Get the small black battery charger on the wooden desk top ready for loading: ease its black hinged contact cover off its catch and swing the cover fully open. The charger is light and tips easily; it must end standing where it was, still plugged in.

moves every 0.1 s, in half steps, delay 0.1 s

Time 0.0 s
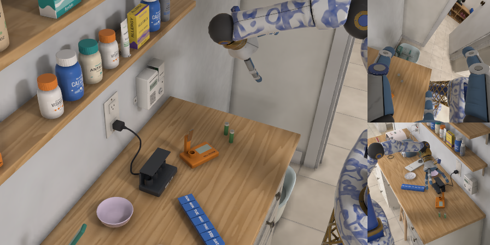C538 R558673562544561566585496447142t500418647i571541647m429541647e603612494

hold
R494504495496500507500t500506500i495497500m505497500
R485512487487502518500t500512500i490494500m510494500
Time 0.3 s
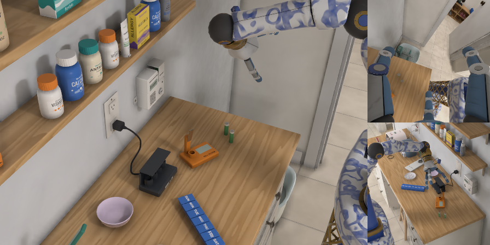C538 R557674562544561566585497447142t500418647i571541647m429541647e603612494

R476518482478504531500t500511500i490494500m510494500
R467522477473508540500t500509499i491495499m509495499
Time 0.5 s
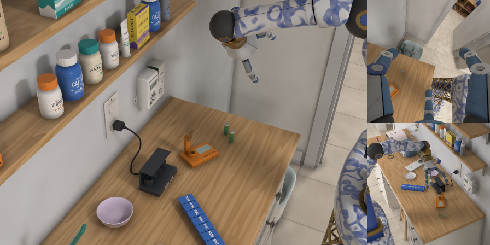C538 R555675560539569561584500446129t500427647i563536647m437536647e604612494

R463524473469512545500t500506500i491495500m509495500
R464526471468514546500t500505500i490495500m510495500
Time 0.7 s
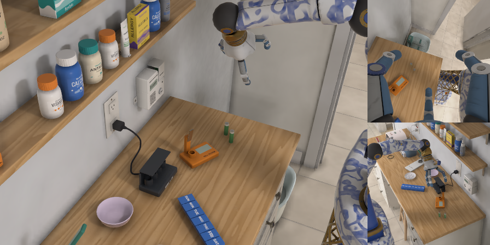C538 R551678557530580552581508443118t500432647i558533647m442533647e606611495

R466524472466520545500t500506500i490494500m510494500
R464522474465524543500t500507500i490494500m510494500
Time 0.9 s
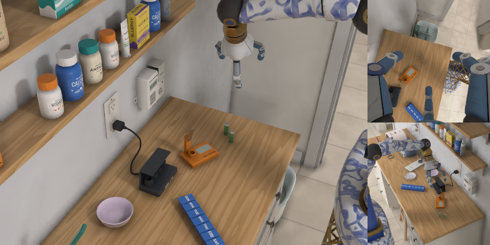C538 R546682553516591538574514434104t500437647i550529647m450529647e609611496

R463524475466526542500t500508500i490494500m510494500
R464524474467530540500t500508500i490494500m510494500e524506527
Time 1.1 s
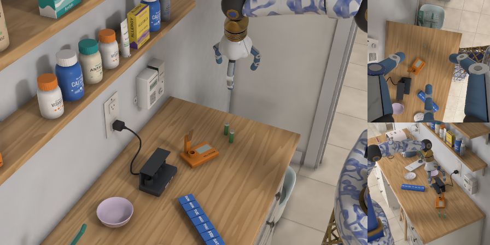C538 R543684551507596528567516428094t500440647i546527647m454527647e610611497

R466522472464532538500t500508500i490494500m510494500
R467522474464534535500t500508500i490494500m510494500
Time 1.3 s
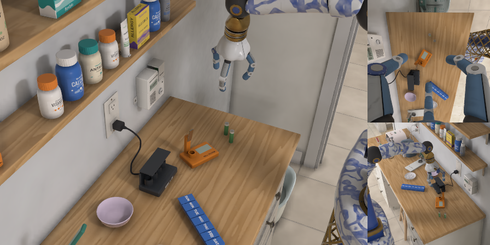C538 R539687548496599516556516419082t500445647i540523647m460523647e612611500

R467522474465536533500t500508500i496497500m505497500
R467522474465538531500t500511500i496497500m505498500
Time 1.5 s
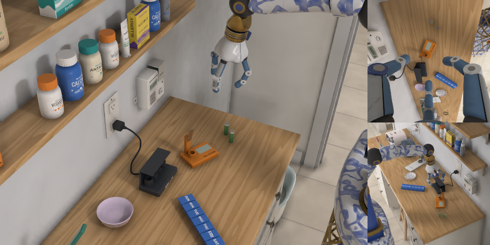C538 R534690544482598502541510409068t500452647i534519647m466519647e615613504

R469524475465540528500t500512500
R469524475466542526500t500503499i493496498m507496498
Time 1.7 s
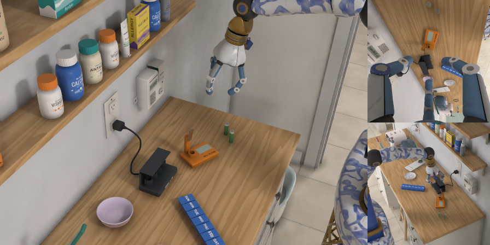C538 R531691542474597495530503405063t500457647i533519647m468519647e616613505

R467524474468542525500t500512497i481490494m518489494
R468524472467542522500t500501500i499500500m500499500
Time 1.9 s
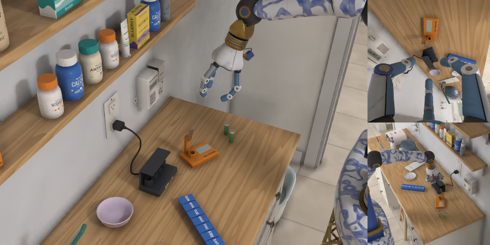C538 R527694539464593489515494401055t500460646i529516646m471517646e617614506

R470526474467544519500t500510498i494497498m506496498
R470526474469546518500t500498502i510506503m490506503
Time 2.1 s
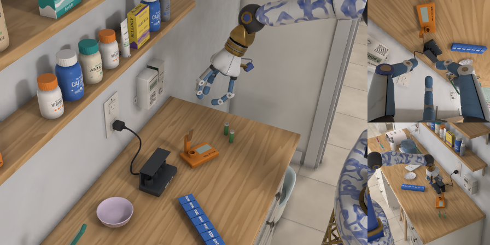C538 R523696536455588484500482402043t500465646i524514645m477513645e619614508

R470526474469546518500t500498501i507504502
R470528474468546515500
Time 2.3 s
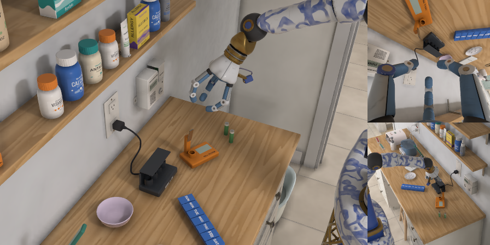C538 R520699533447583483485471406046t500466646i526515646m474515646e619615509

R470528474470548513500
R468530472470548513500
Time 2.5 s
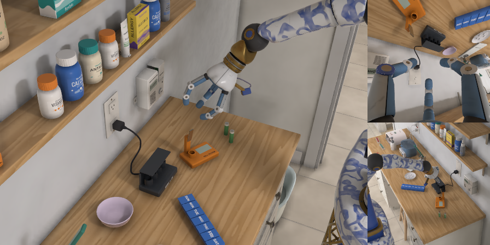C538 R516702530440578483471459414055t500464647i530518647m469518647e620615510

R468530472469550510500
R468532472471550509500
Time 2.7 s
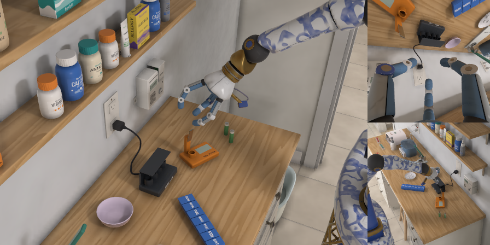C538 R513705527434573486458448425056t500464647i531518647m469518647e620616511

R467534471471550509500
R467534471472550507500
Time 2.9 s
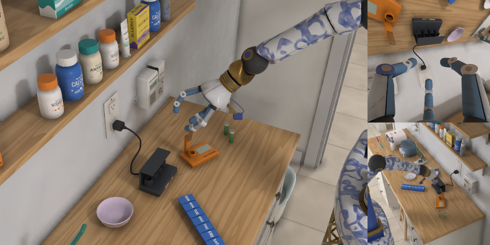C538 R509708524429570491447439441056t500464647i531518647m469518647e618617512

R468536472473552506500
R467538471475552504500
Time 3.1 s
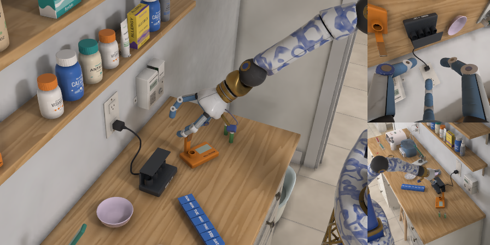C538 R505712522427568498439433458056t500464647i531518647m469518647e616620514

R467540471476552503500
R465542470477554501500
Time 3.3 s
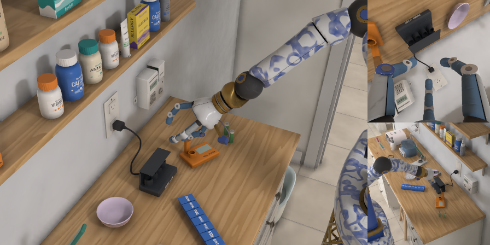C538 R501717518426567508433428482056t500464647i531518647m469518647e611624516

R465544470477554501500
R467546471480554501500e435546504
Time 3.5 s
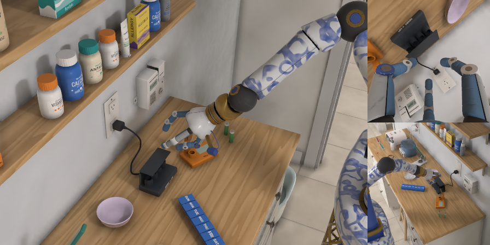C538 R498721516428568514432427498056t500464647i531518647m469518647e607626516

R469542475484548500500e438544498
R473534479487538499500e444536491
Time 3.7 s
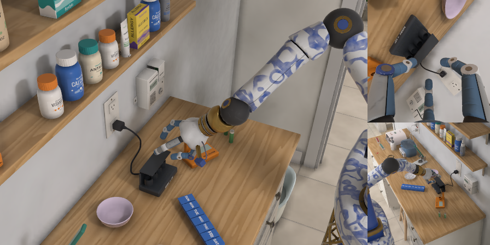C538 R495726513431569523433428516056t500464647i531518647m469518647e601631517

R483524485491526498500e464522490
hold
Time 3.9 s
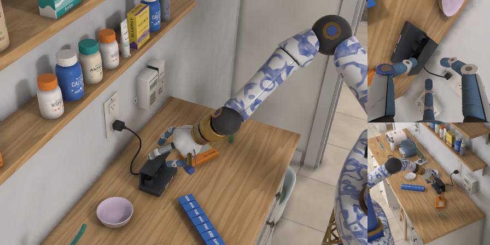C538 R492730511436571529436429529056t500464647i531518647m469518647e593636515

hold
hold
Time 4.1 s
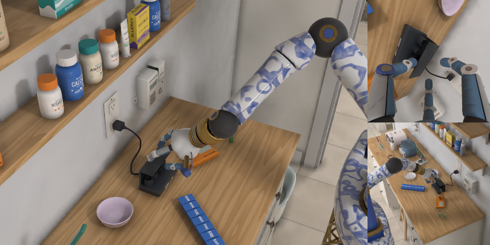C538 R492730511436571530436429530056t500464647i531518647m469518647e592636515

R500496500
R506484508
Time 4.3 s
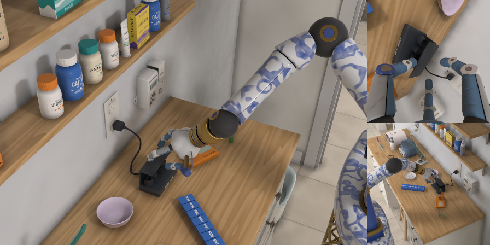C538 R492730511436571530436429530056t500464647i531518647m469518647e592636515

R511472515
R509476514
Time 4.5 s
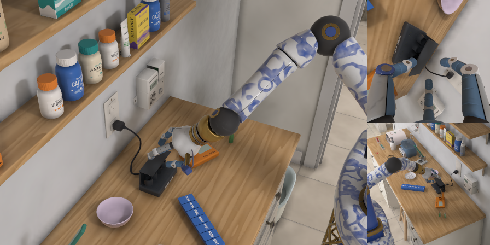C538 R493728512436571530436429530056t500464647i531518647m469518647e593635515

hold
hold
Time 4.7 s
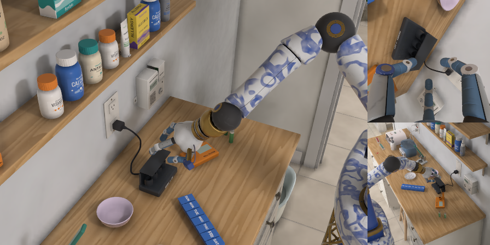C538 R494726513436571530436429530056t500464647i531518647m469518647e595632514

hold
R497522500t500503500i498499500m502499500
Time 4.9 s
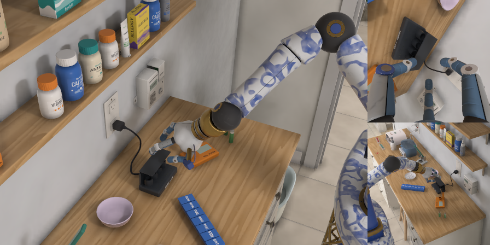C538 R494726513436571530436429530056t500464647i531518647m469518647e595632514

R493544502t500505499i494496498m506496498
R488548505500502503500t500502500i498499500m502499500e479546521
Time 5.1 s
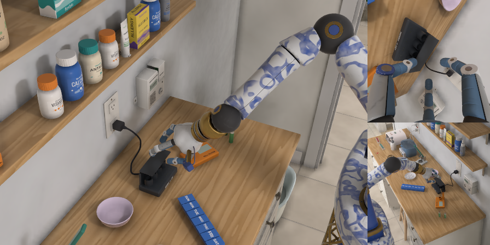C538 R493729513436571530436429530054t500465647i530517647m469518647e595633515

R486538507502502504500t500504500i496498500m504498500e484544521
R483526507t500504501m503498501
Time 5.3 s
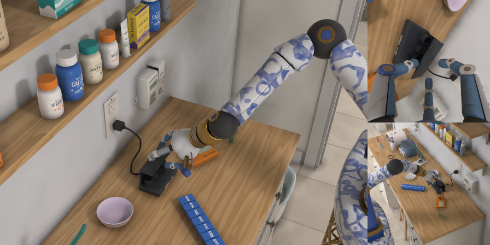C538 R492734514436570531437429530048t500467646i528516646m472516646e592638517

R481518507t500504500i496498500m504498500
R482510508t500505500i496498500m504498500
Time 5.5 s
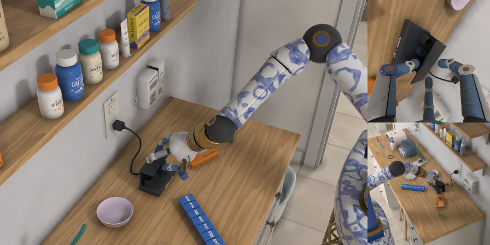C538 R490736515435570531437428530043t500470647i526515646m474515647e591642518

R485506508t500507498i492495497m508495497
R488506505t500502500i499499500m502499500
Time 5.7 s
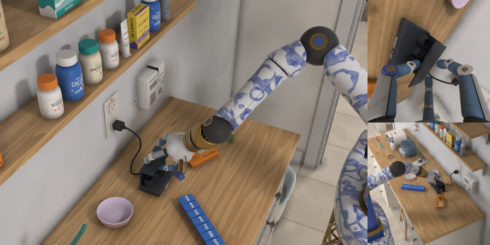C538 R488738516435570531437428530035t500474646i522513646m478513646e589644518

R492508503t500504501i497498501m503498501
R497506503498500496500t500498501m502499502
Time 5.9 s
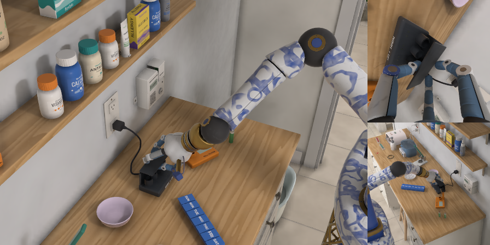C538 R487738516435570531437428530032t500475646i521512645m479512646e588644517

R499506502495500488500i497498500m503497500
R497504503490500478500t500506498i494495497m506495497e487482475
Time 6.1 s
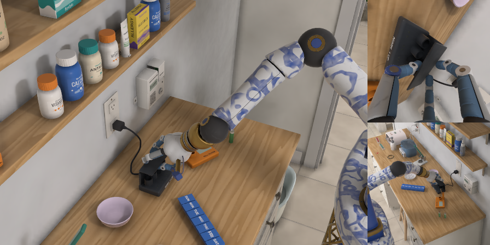C538 R487738516438572530435431531034t500474647i521514647m480514647e587643516

R497500503487500470500t500514495i485489492m514489492
R497498500482500466500t500522491i477483486m523483486
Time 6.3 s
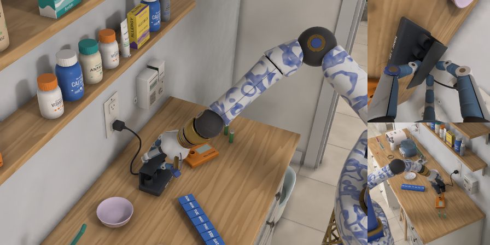C538 R487738517445579527428439534025t500480645i517513645m484513645e586641513

R497498497484500467500t500523488i474481482m526481482
R500502497487500478500t500515492i484486489m515486489
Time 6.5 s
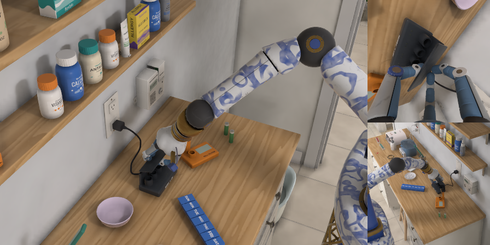C538 R486737517455587522422450537005t500488642i506509640m495509640e584643513

Rt500509496i491490495m508489495
Rt500504499i497493499m503493499
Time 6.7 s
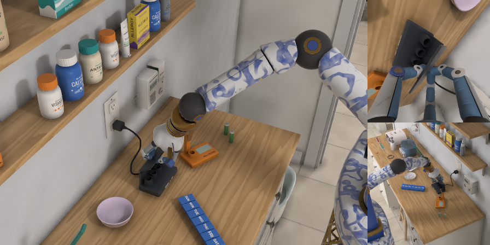C538 R486737517458588520420453538005t500489642i506509640m495509640e584644513

R504510495t500501501i501495501m499495501
Rt500499501i504497502m496496502
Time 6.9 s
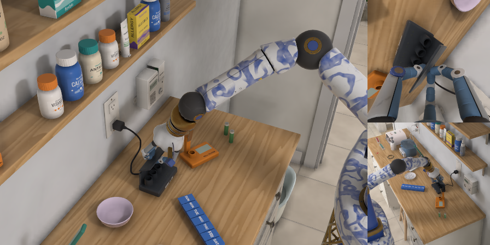C538 R486737517458588520420453538006t500487644i506509641m494509641e584644513

Rt500498501i506498503m494497503
R503508497i505499502m495499502
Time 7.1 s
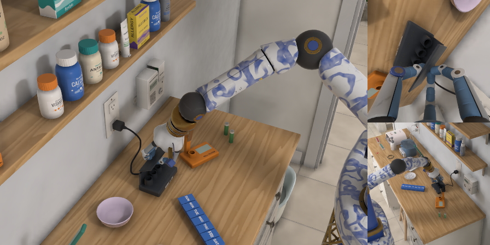C538 R486737516458588520420453538009t500485645i507510642m494510642e584644513

R503494497t500498500i506500503m494500503
R501480498t500496501i508501503m491502504
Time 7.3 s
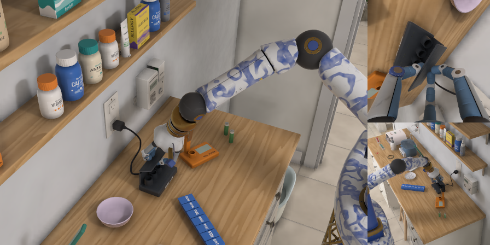C538 R487737516458589520420453538011t500484645i508510643m493510642e584644513

R497470500t500494501i509501503m490502503
R493470505t500495501i507501502m492501502
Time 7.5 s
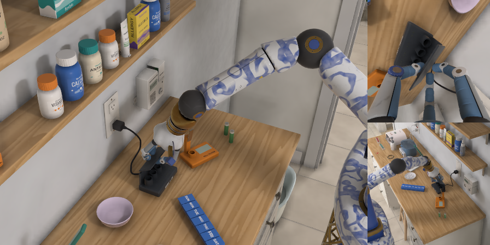C538 R487734516458589520420454538018t500482646i514510645m487510645e585643513

R486474507502500504500t500492501i508503501m492502501
R482474508505498510500t500493501
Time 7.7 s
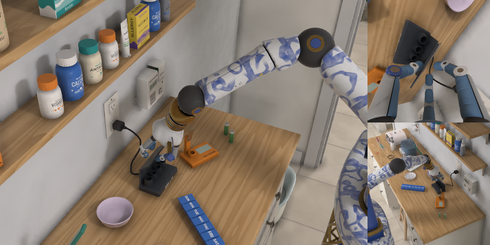C538 R486731517458589520420454538027t500478647i518511646m482511646e585642513

R482478508508500512500t500494500
R482484508507500514500
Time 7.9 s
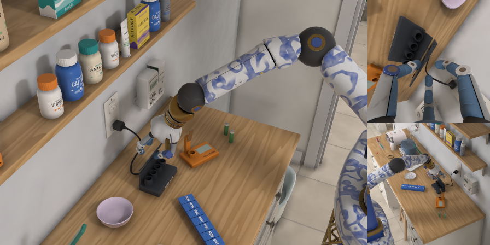C538 R483728518454586522422449537037t500471647i522513646m478513646e585640512

R482488508507500514500t500500499
R481490510507500514500t500502499
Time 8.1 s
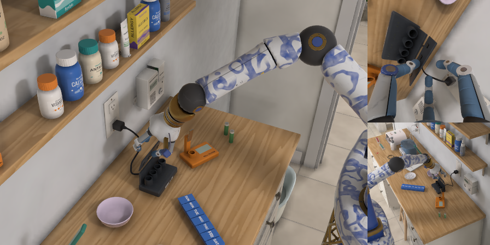C538 R481727519450583524425444535038t500470647i523513646m478513646e585639511

R483494507507500514500t500503500
R488498505505500512500t500503500
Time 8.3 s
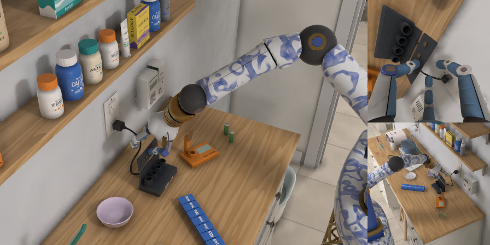C538 R479726520446581526427441534038t500471646i523513646m478513646e585639511

R492500503
R495500503
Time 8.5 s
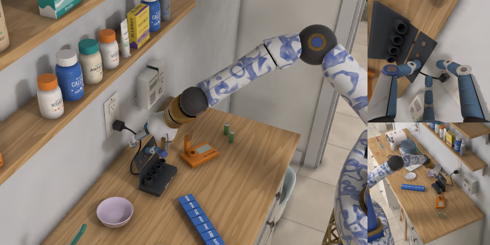C538 R478726520443578527430437533036t500473647i523513646m478513646e585639510

hold
Rt500501500
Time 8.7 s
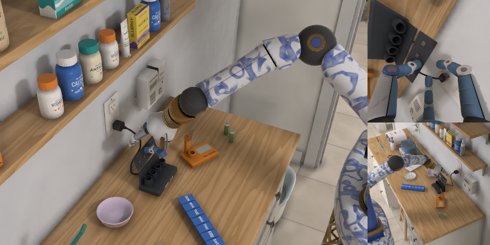C538 R477726520443578527430437533036t500473647i523513646m478513646e585639510

R500500500
hold
R501500498t500498500i503501500m497502500
R510494495t500491500i507504500m492505500
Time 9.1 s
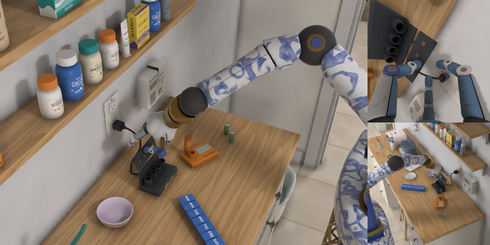C538 R477726520443578527430437533036t500474647i523513646m478513646e585639510

R521484492t500495500i502501500m498501500
R536466484t500493500i505503500m495503500
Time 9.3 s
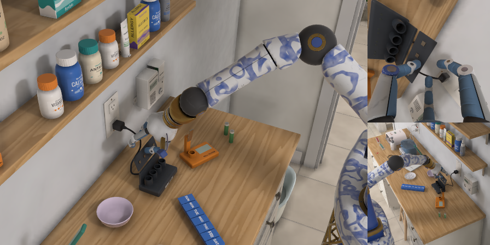C538 R478726520443578527430437533042t500471647i525515646m475515646e585638510

R550448477502500501500t500492500i508505500m492504500
R559436472t500487500i513507500m487507500
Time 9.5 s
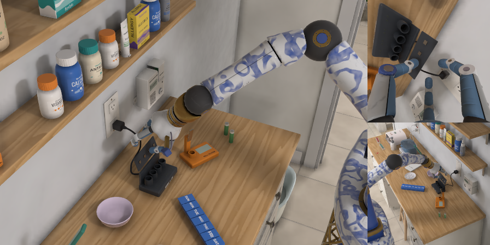C538 R482723519443578527430437533047t500467647i527516646m473516647e588634509

R563432470t500484500i515509500m485509500
R565434469500500500500t500483500i516509500m484509500e565434472
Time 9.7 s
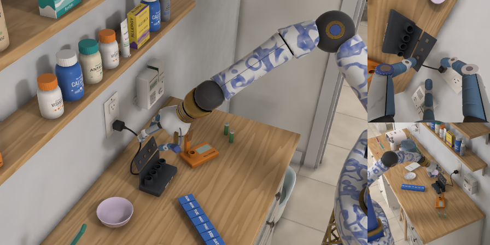C538 R490714515442577527431436533067t500457647i536521647m464520647e597622504

R563438470t500483500i516509500m484510500e565440469
R551448475500500500500t500483500i516509500m484509500e553452470
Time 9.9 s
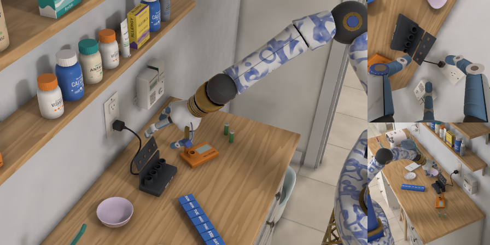C538 R495709512442577527431436533084t500449647i543525647m457525647e601619503

R537462482t500482500i516509500m484509500e541468475
R521482489t500485500i516509500m484509500
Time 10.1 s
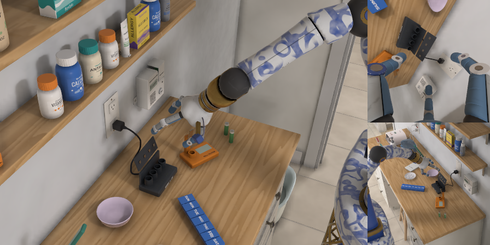C538 R501703510441576528431435533106t500438647i553530647m447531647e607613499

Rt500486499i513508499m487508499
R500500500
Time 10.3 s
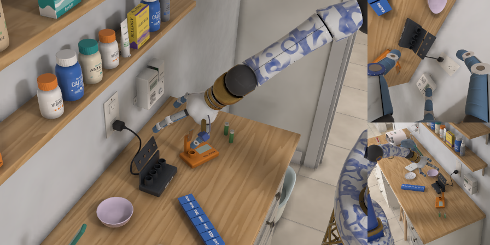C538 R503700508441576528431435533130t500427647i563536647m437536647e610611497

Rt500495500
hold
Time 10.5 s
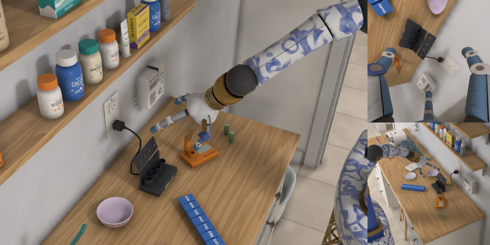C538 R503700508442576527431436533142t500420646i570541646m430541646e610611497

hold
hold
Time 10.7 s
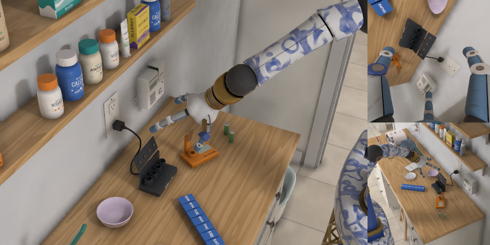C538 R503700508442577527431436533142t500418647i571541646m429541646e610611497

hold
hold
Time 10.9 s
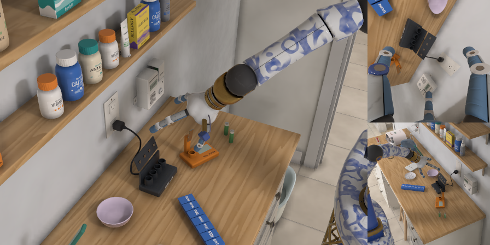C538 R503700508442577527431436533142t500418647i571541646m429541646e610611497

hold
hold
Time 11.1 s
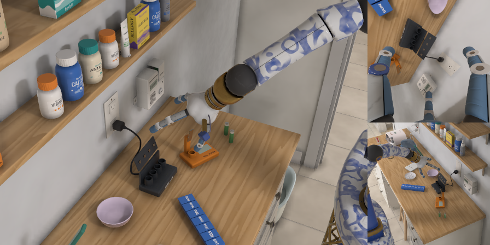C538 R503700508442577527431436533142t500418647i571541646m429541646e610611497

hold
hold
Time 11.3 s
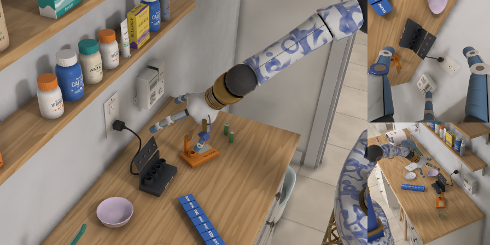C538 R503700508442577527431436533142t500418647i571541646m429541646e610611497

hold
hold
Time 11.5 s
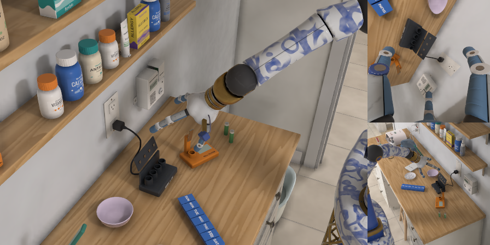C538 R503700508442577527431436533142t500418647i571541646m429541646e610611497

done
